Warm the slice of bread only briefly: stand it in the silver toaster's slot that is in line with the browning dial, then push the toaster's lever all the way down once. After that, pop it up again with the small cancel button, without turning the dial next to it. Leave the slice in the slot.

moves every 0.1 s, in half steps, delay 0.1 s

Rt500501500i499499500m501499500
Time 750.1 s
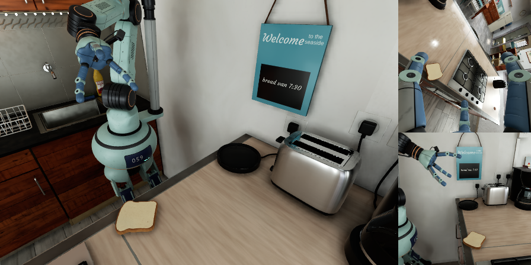C531 R438536379546550427438460433142t500418647i571541647m429541647e421497511

Rt500502500i495497501m505497501
Rt500521506i484491505m516491505
Rt500529507i483491504m517491504
Rt500529506i485492503m515492503
Rt500533500i490494501m510494501
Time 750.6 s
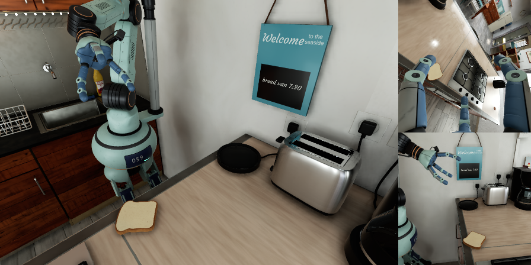C531 R438536379546550427438460433108t500442653i555532651m445532651e421497511

Rt500536494i492495499m508495499
Rt500536490i494496499m506496499
Rt500533484i494497498m506497498
Rt500530480i494497498m506497498
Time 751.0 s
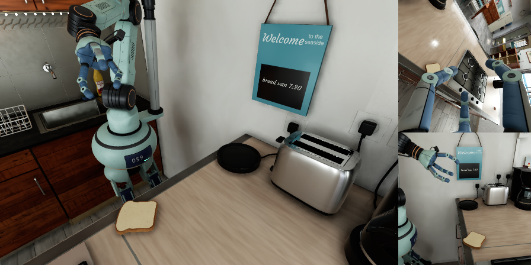C531 R438536379546550427438460433062t500487646i545526650m455526650e421497511

Rt500527477i494497498m506497498
Rt500521478i494496498m506496498
Rt500517480i496497498m504497498
Rt500510481
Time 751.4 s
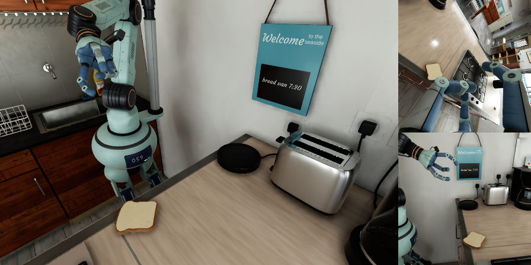C531 R438536379546550427438460433056t500521618i537522648m463522648e421497511

R504506501501498503500t500505490
R512516503501494506500t500501495
R523532506499488512500t500499496
R538548509498482518500
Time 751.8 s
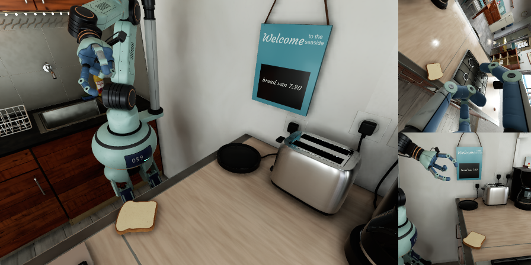C531 R440539380547552428441458431058t500528604i536521647m464521647e417496511

R549564509499474523500t500500496
R555578508499468530500
R550586501498466535500
R540586488499466538500
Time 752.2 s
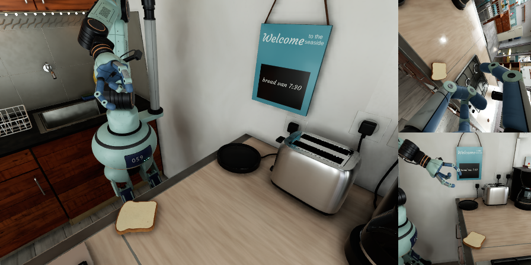C531 R451554382549560437465447422058t500528600i536521647m464521647e407492502

R522586471499466538500t500500501
R507588454499466540500
R495590443499466540500
R490592437500464539500t500500502
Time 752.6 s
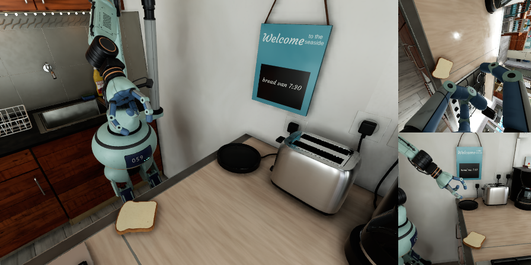C531 R455573375544574449503442419058t500528600i536521647m464521647e411486479

R488590436500464536500
R488588436498462535500
R487580441497462529500
R490572447496466524500
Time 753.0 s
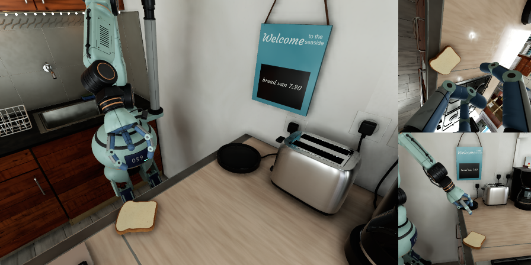C531 R452593362536584460541448425058t500528602i536521647m464521647e417488452

R492556458498472518500
R495536472498482513500
R496518488498490506500
R499506497
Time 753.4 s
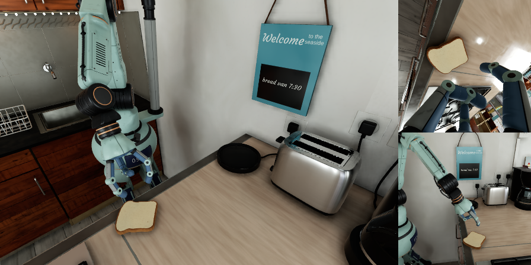C531 R450604354533588466560453435058t500528602i536521647m464521647e420492440

hold
hold
R505510493
R509526487499498502500
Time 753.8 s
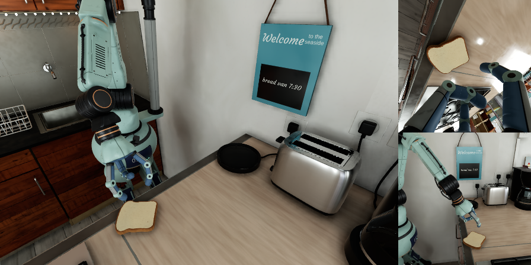C531 R450604353533588466560452436058t500528602i536521647m464521647e420492439

R517548478499494502500
R523564470500494500500
R525570466500494500500
R524570468500494500500
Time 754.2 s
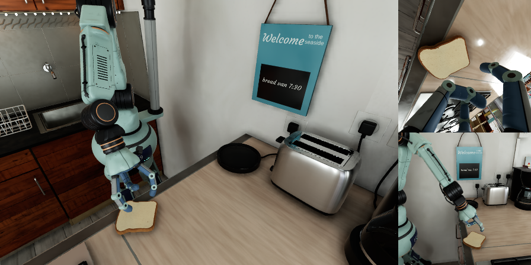C531 R454615348534588467563453438058t500528602i536521647m464521647e423498426

R519564476500494500500
R510556485
R502542497
R498528503
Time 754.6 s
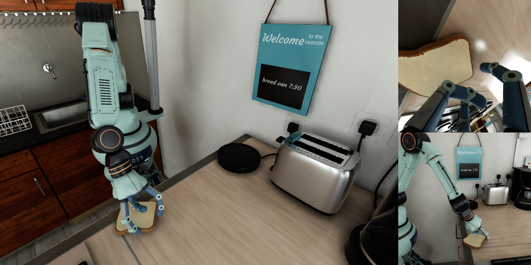C531 R457629344535588468565453440058t500528602i536521647m464521647e426505416

R489516509
R480506515
R473504522i499497500
R466504525502500501500i499494500m501497500
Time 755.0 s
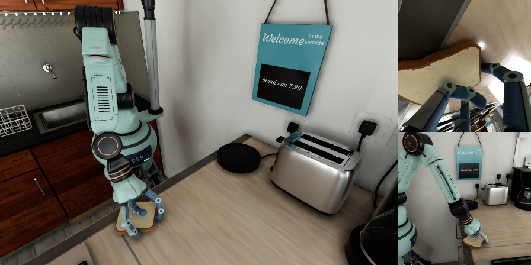C531 R455631346535588468565452441060t500528602i536523647m464522647e425505416

R463502526i498492499m501496499
R466502525502502501500i498489499m501494499
R474500521i497488498m501494499
R481496514i497489499m501495500
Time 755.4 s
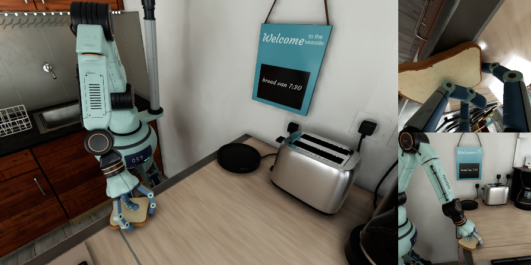C531 R448631351535588468564452440057t500528602i536520646m464519646e422503419

R487482505500496500500
R489466502498490496500i501507501m500504501
R484450502494484491500i502510501
R479446503492482487500i502507501
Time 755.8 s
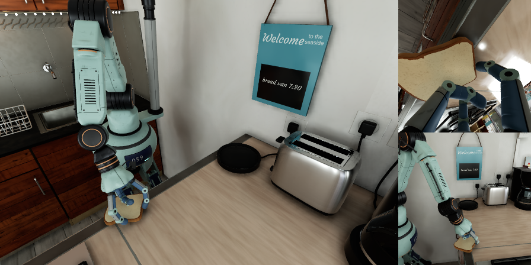C531 R445626352538587468566450444054t500528602i534517646m465518646e419499423

R481458504493484488500
R487472501497488491500m499501500
R494486498
R498496499500498500500
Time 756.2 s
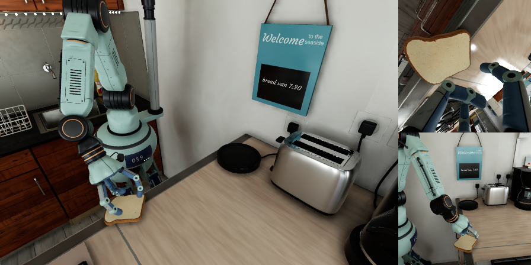C531 R442617353548582469567443453058t500528602i536521647m465520647e416498426

hold
R500500500
hold
hold
R492500504498494496500t500489517i491495500m509495500
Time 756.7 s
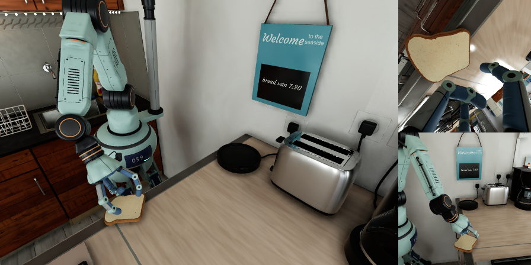C531 R442617353548582469567443453058t500528602i536521647m464521647e416497426

R480498508497486491500t500457539i497498500m503498500
R461498515494478484500t500444539
R449498518490470479500t500454523
R441498523487464477500t500472508
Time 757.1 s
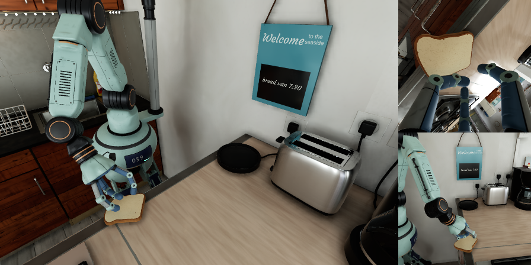C531 R436617355559576473567435464046t500482643i532519647m468518647e410499422

R441504523487464477500t500487502
R452518518490470479500
R465534512493480486500
R481550506497490493500t500499500
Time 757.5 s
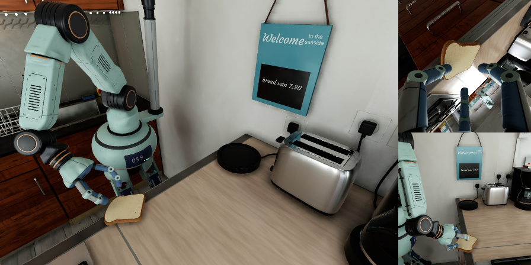C531 R425618360576563483561422486059t500463647i533519647m467519647e399507412

R496556502
R511544498
R519526496500500500500
R521512497
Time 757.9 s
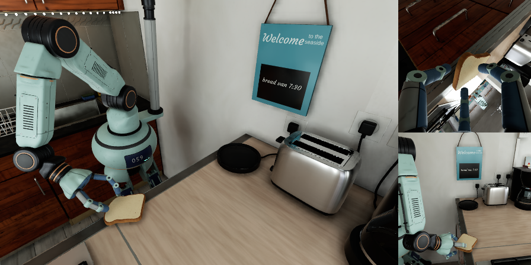C531 R425628360577562484560421488060t500462647i533519647m467519647e397513405

R516504498
R508500498
hold
hold
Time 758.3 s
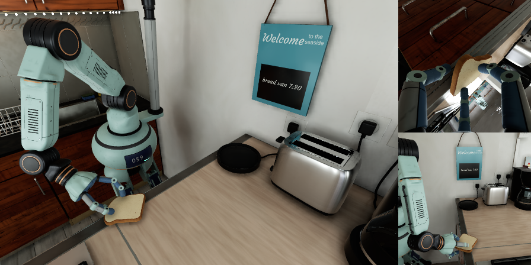C531 R428629359577561484560421488060t500462647i533519647m467519647e398513404

hold
Rt500512500i489494500m511494500
hold
Rt500513500i489494500m511494500
Rt500513500i489493500m511493500
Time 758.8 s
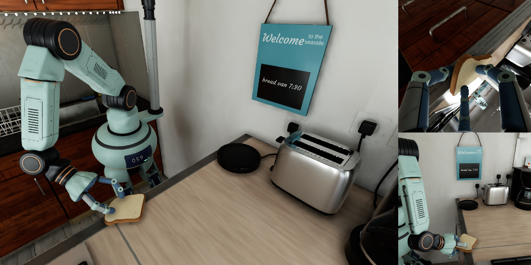C531 R428629359577562484560421488040t500473647i524514647m476514647e398513404

Rt500503499i496498499m504498499
Rt500504498i494496497m507496497
Rt500504498i494497497m507496497
hold
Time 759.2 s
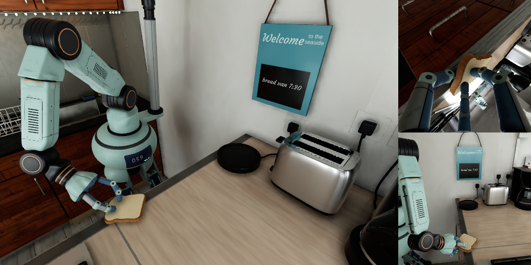C531 R428629359577561484560421488023t500480646i517510646m483510646e398513404

hold
Ri498499500
hold
R500498500
R500490500
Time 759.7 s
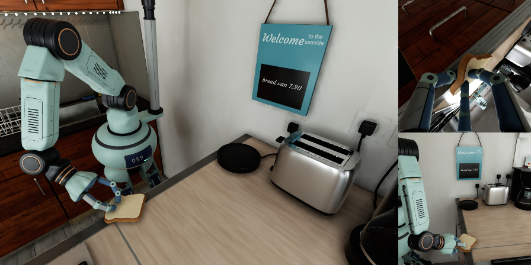C531 R428629359577561484560421488016t500484645i513508645m486508645e398513405

R503480499
R506468499m501499500
R508456498
R514448497
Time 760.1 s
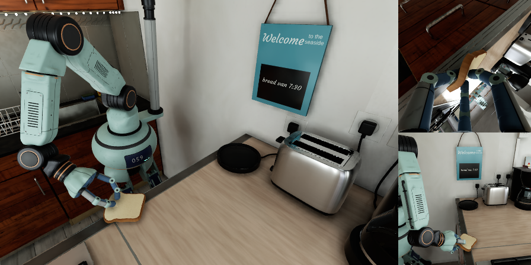C531 R429622359577562484560421488015t500484645i513508645m487508645e400509409

R521442497499498502500t500501500
R527440496494494505500
R528444495485490511500i499499500
R531446494478486519500t500501500
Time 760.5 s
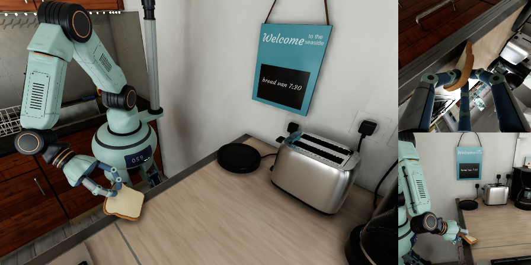C531 R434610358575565484565424495014t500484645i512508645m488508645e406501419

R534450496473484522500
R534450496470482523500m501499500
R536452498470480523500t500502500
R541454497469480525500
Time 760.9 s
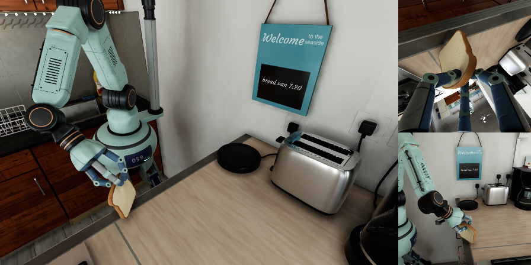C531 R441599357565573479576438519013t500485646i512507645m488507645e412494433

R548460494468480526500i499499499m501499499
R553464493469480525500m502499499
R556466492469480525500t500502499
R556466492470480523500i499499500
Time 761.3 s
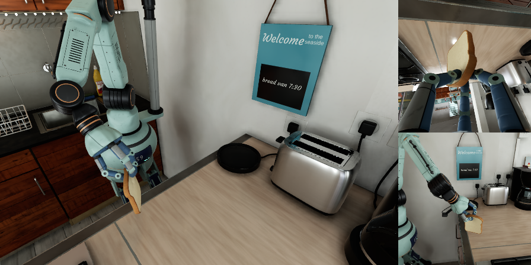C531 R452592355554579470581461544011t500485646i511507645m489507645e417490444

R561466496473482518500
R572464501480482515500t500501500
R582462507489482512500
R591460511497484508500
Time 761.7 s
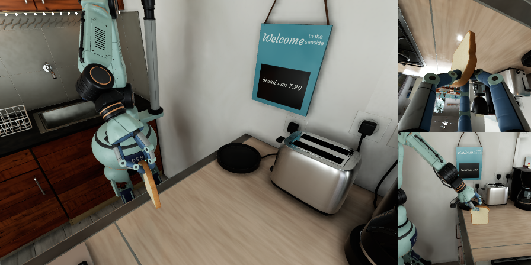C531 R467584355548580465578479560010t500486646i511506645m489507645e419489450

R596458515501486506500i499499500m501499500
R600458517501486506500
R598458516498488506500
R600458517497490508500t500502500
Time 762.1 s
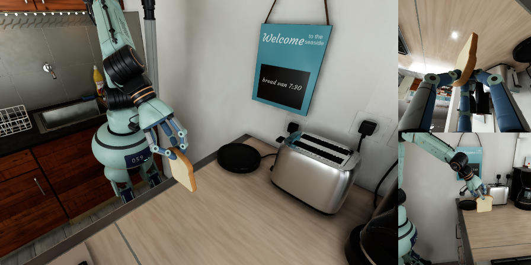C531 R488575359547583470572483567010t500486646i510506645m489507645e422490449

R601458518495492507500
R600460517494496505500t500501500m500499500
R601458518492498504500
R600458520491500503500i501500501
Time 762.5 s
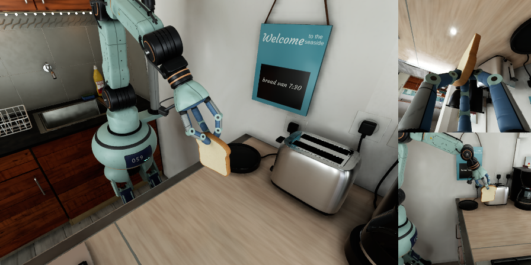C531 R510566362543584468571491570010t500486646i510506645m489506645e428491446

R597458520489502502500m500500501
R599460519487504498500
R599462519486506495500
R597466520486506495500
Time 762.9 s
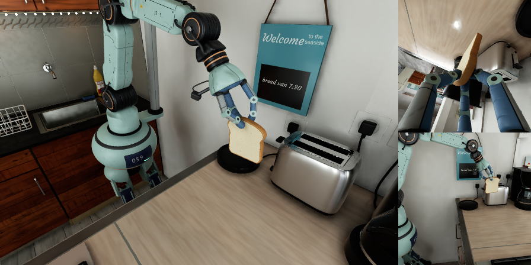C531 R531558366541581459573498569011t500486646i511507646m489507647e437495444

R596474519489504495500
R592486517492502497500
R589496515495500497500
R586502515495498497500
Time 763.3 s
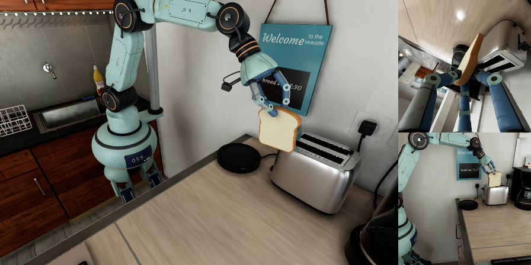C531 R552554369542578453574501567011t500486646i511507646m489507647e450501442

R584504516495498497500
R586504515496500495500
R585504514495500494500
R582504515495502494500
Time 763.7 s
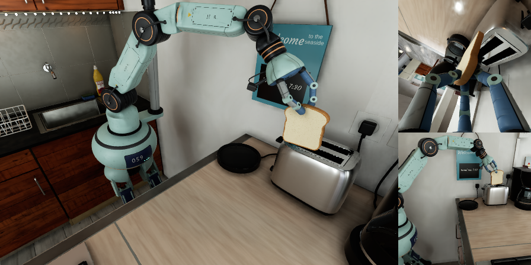C531 R571555373544575451574501567011t500486646i511507646m489507647e464512440

R569502513496502492500
R548502511497500493500
R525500505496500495500
hold
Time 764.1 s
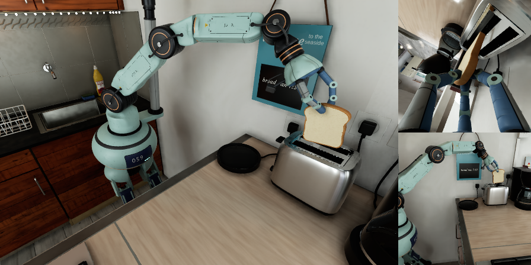C531 R582555375546572448575500567011t500486646i511507646m489507647e473520440

hold
hold
R501500498
hold
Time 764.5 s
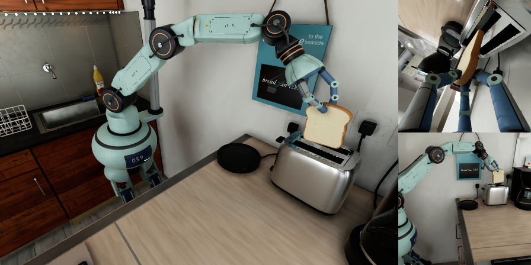C531 R582555375546572448575500567011t500486646i511507646m489507647e473520440

hold
hold
hold
hold
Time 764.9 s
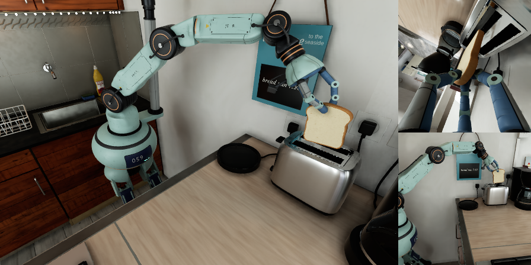C531 R582555375546572448575500567011t500486646i511507646m489507647e473520440

hold
hold
R497506501
R494514501
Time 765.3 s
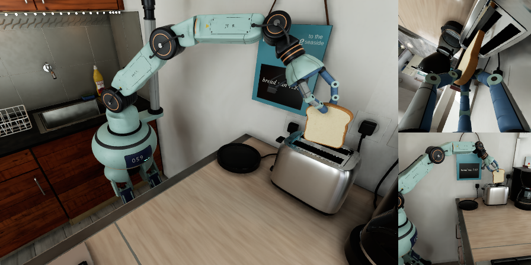C531 R582556375546572448575500567011t500486646i511507646m489507647e472520440

R493522500
R493530500
R497540501
R499550502
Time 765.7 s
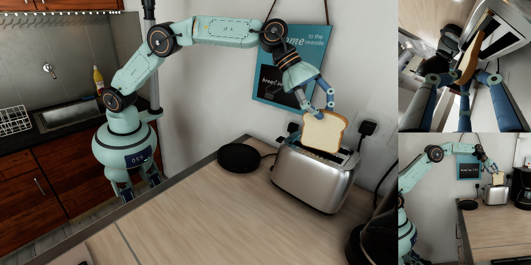C531 R581562375547572448575500567011t500486646i511507646m489507647e471518440

R500556500
R500556500502500501500
R500552500
R500544500
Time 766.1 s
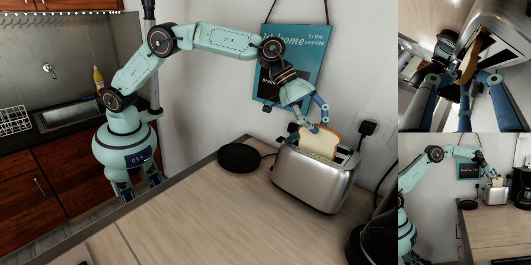C531 R580574375546572448575500566011t500486646i511507646m489507647e471519439

R500530500
R500518500
R500508500
hold
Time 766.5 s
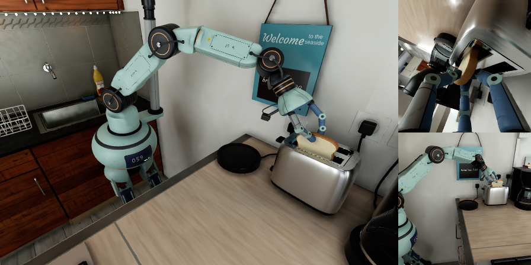C531 R581579375546572448575500566011t500486646i511507646m489507647e472519439

hold
hold
hold
hold
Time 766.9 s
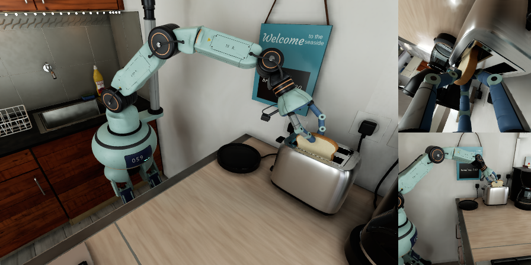C531 R580579375546572448575500566011t500486646i511507646m489507647e472519439

Rt500499500i501501500m499500500
Rt500494500i506503500m494503500
Rt500488500i511506500m489506500
Rt500488500i511506500m489506500
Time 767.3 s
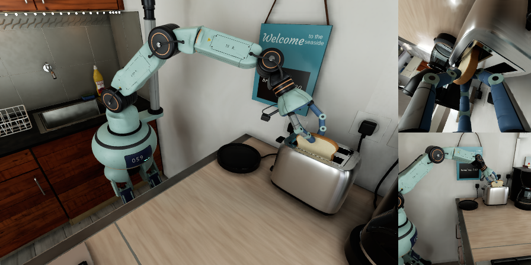C531 R580579375546572448575500566022t500480646i516509646m484510646e472519439

hold
Rm496502500
Rm498501500
hold
hold
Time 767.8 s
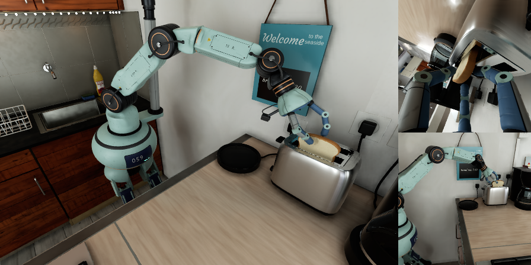C531 R580579375546572448575500566039t500472646i524513646m476514647e472519439

hold
R498498503
R494496505
R488492514
R480486523
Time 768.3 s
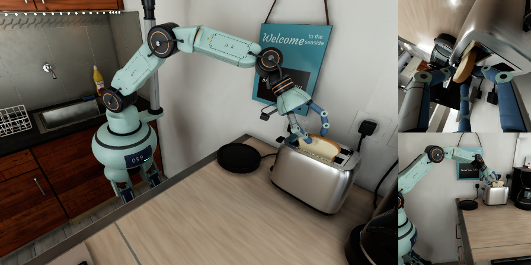C531 R579578376546572448575500567039t500472646i524514646m476514647e470517440

R471486536
R465492544498500499500
R460504552
R455516559
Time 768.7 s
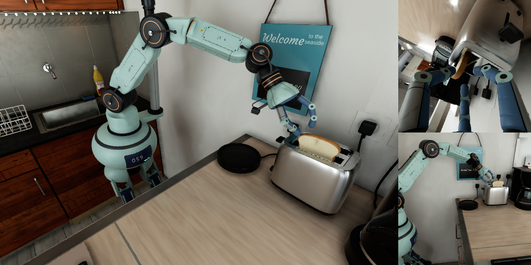C531 R572576385547571447575500566039t500472646i524514646m476514647e463509445

R458526558498500499500
R464534553
R470542545
R479548531500500500500
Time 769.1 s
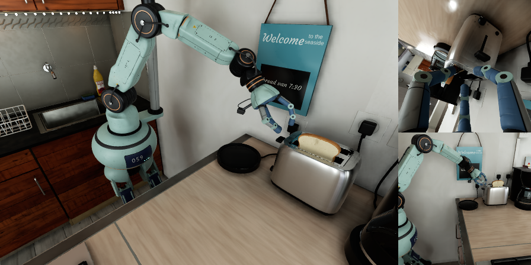C531 R564583397547570446575500566039t500472646i524514646m476514647e457503449

R485544521
R491532513500500500500
R495518507
hold
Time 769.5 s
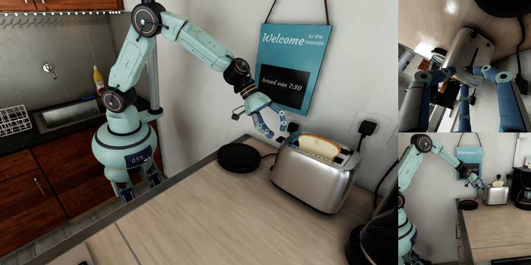C531 R561590400548570446575500566039t500472646i524514646m476514647e458503450

R500502500
hold
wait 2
R500508500
R498516499
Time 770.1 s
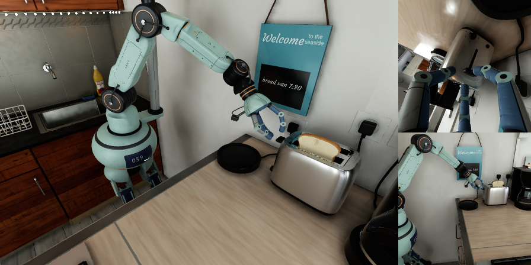C531 R561591400547570446575500566039t500472646i524514646m476514647e458504450

R499526497500498500500
R501534498
R500540500
R500544500
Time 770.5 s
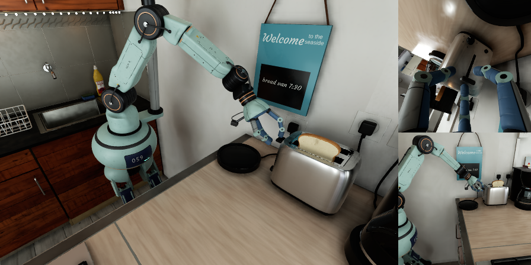C531 R561598400548570447574500567040t500472646i524514646m475514647e461506449

R500544500
R501548498
R501550498m503500500
R501548498m504501500
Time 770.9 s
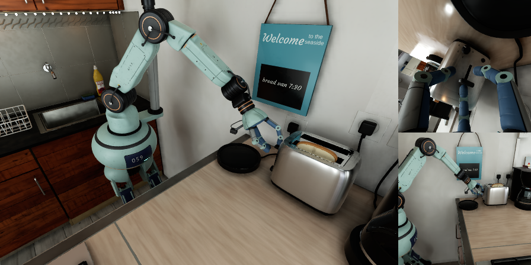C531 R561606400549569446574500567042t500472646i524514646m472514647e464509448

R499544497m506501499
R499538497m507501499
R501532498m508501499
R501520498m508500499
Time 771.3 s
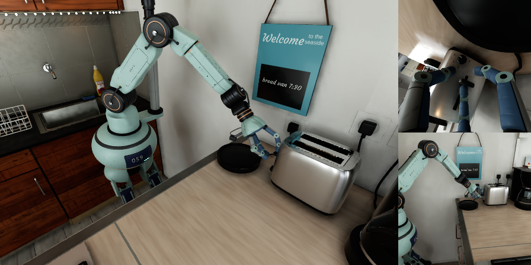C531 R561614400548569446574500567040t500472646i524514646m475515646e468512447

R500506500m504499500
hold
hold
R501508498
R501510498m505499499
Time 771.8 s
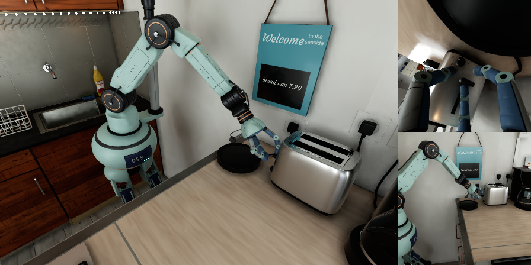C531 R561614400549569446574500567040t500472646i524514646m474514647e468512447

R499512497m506499499
R499514497
R501514498m507499499
hold
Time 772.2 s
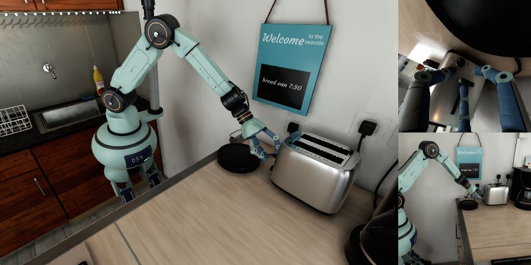C531 R561614400549569446574500567041t500472646i524514646m473514647e468512447

Rm509499499
hold
Rt500505500i496498500m505501499
R500506500t500511501i491495501m502501500
R499500504t500511500i491495500
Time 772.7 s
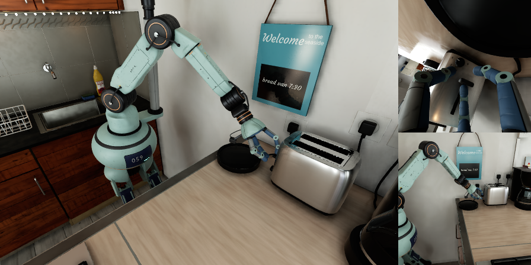C531 R561615400549569446574500567038t500475646i522513646m472514647e468512447

R503494517502500504500t500501499i498499499m506499499
R507492529504498505500t500499498i498499497m510497497
R511502534t500499498
R516516530503500502500
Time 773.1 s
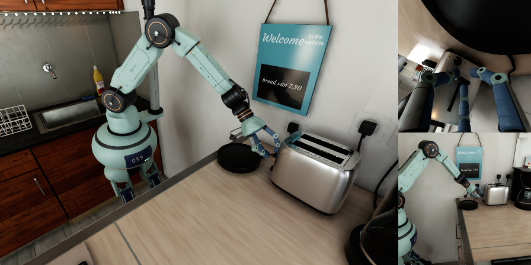C531 R562613404548571448574500568026t500480645i516509645m478512645e468512449

R518532520t500504499i496498499m505497499
R518544510502500501500t500504499i496497499m505497499
R516544501t500500502i501500503m504498503
R513538495t500500503i501501503m504498503
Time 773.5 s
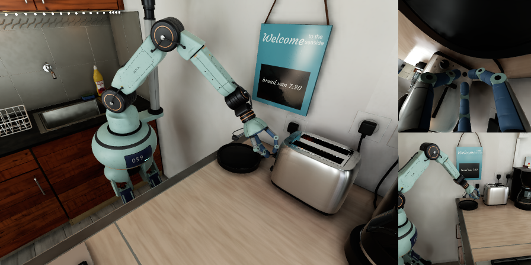C531 R566621408547572449574500567016t500484644i512507644m484509644e474517449

R511526491t500501502i500500502m501500502
R508516491t500503499i496498498m504498498
Rt500514493i482490489m518489489
Rt500501500i500500501m500499500
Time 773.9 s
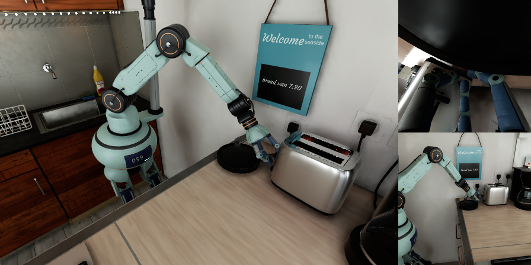C531 R568626406547572449574500567011t500486646i511506645m488507645e477521448

Rt500504498i495497498m505497497
Rt500505498i494497497m506497497
Rt500496502i505503503m496503503
Rm494504504
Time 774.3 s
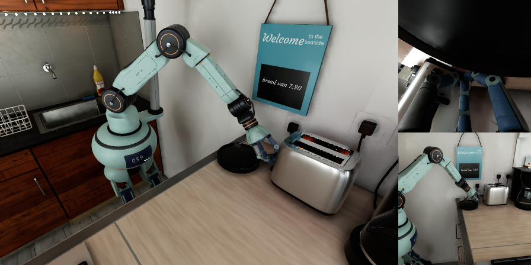C531 R568626406547572449574500568001t500490644i507504644m493504643e477521448

Rt500493502i507505503m493505503
R502500497t500496501
R503500495
R503500492
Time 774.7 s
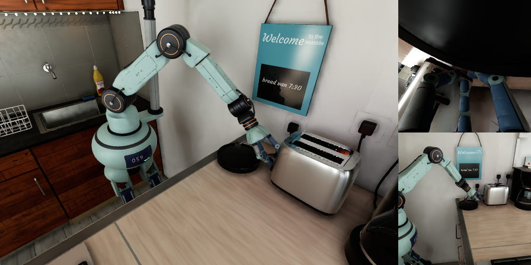C531 R568626406547572449574500567017t500484646i514508647m486508646e477521448

R503500492
hold
R500500500
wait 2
R503500495
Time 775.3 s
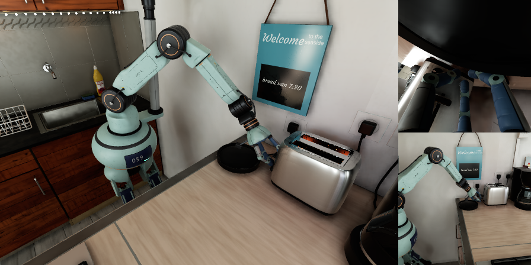C531 R569626405547572449574500568017t500484646i514509647m486509646e477521448

R507500490
R508500488
R510500490
R507498493
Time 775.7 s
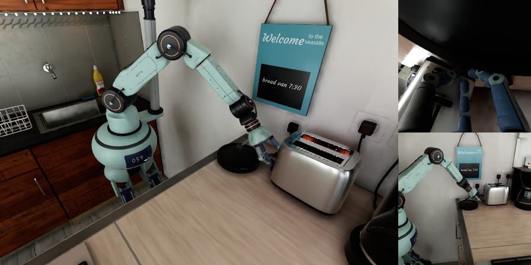C531 R570626403547572449574500567017t500484646i514509647m487509646e477522447

R501498498m498500501
R493496507m496500502
R487494515m495500502
R482492519m497500501
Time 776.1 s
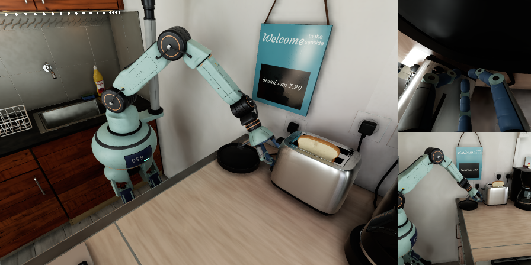C531 R569625404547572449574500568017t500483647i514509647m486508646e476521448

R483494518m500501500
R490496510m501500500
hold
hold
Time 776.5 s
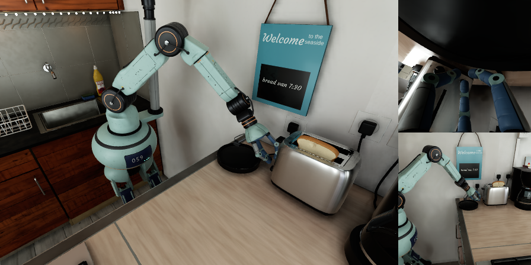C531 R567624407547572449574500568018t500483647i514509647m485508647e475519449

hold
R496490502t500488500i510506500m490506500
R488478507t500476500i521512500m479512500
R478458511502500501500t500472500i526514500m475515500
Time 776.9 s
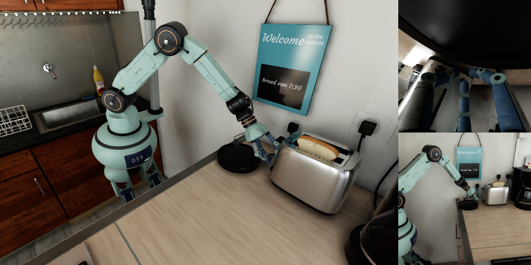C531 R566622407547572449574500568039t500471647i523514647m477513647e473517449

R469442513502500504500
R462426513505500506500
R457418510509500508500t500497500
R452410506512500511500i501501500
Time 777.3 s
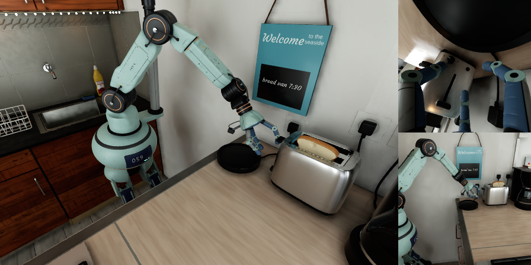C531 R558607410544575452574500568079t500453647i541523647m459524647e462506451

R452408503513502513500
R455412506513500513500m499500500
R459418506514500512500
R469438503510500510500
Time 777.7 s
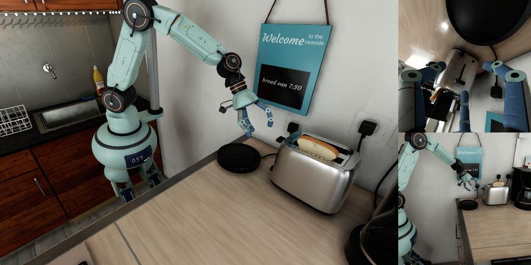C531 R548588412538583459574500568080t500452647i541524647m459524647e448497453

R480460501507500507500
R490482500
hold
R500500500
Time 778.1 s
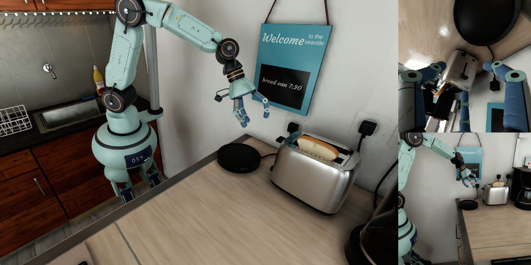C531 R545583412535586462574500568080t500452647i541524647m459524647e444495453

hold
hold
hold
hold
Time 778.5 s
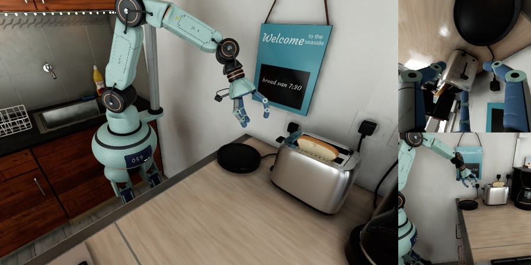C531 R545583412535586462574500568080t500452647i541524647m459524647e444495453

hold
hold
hold
hold
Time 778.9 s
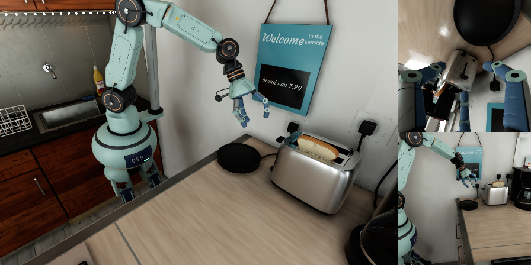C531 R545583412535586462574500568080t500452647i541524647m459524647e445495453

done
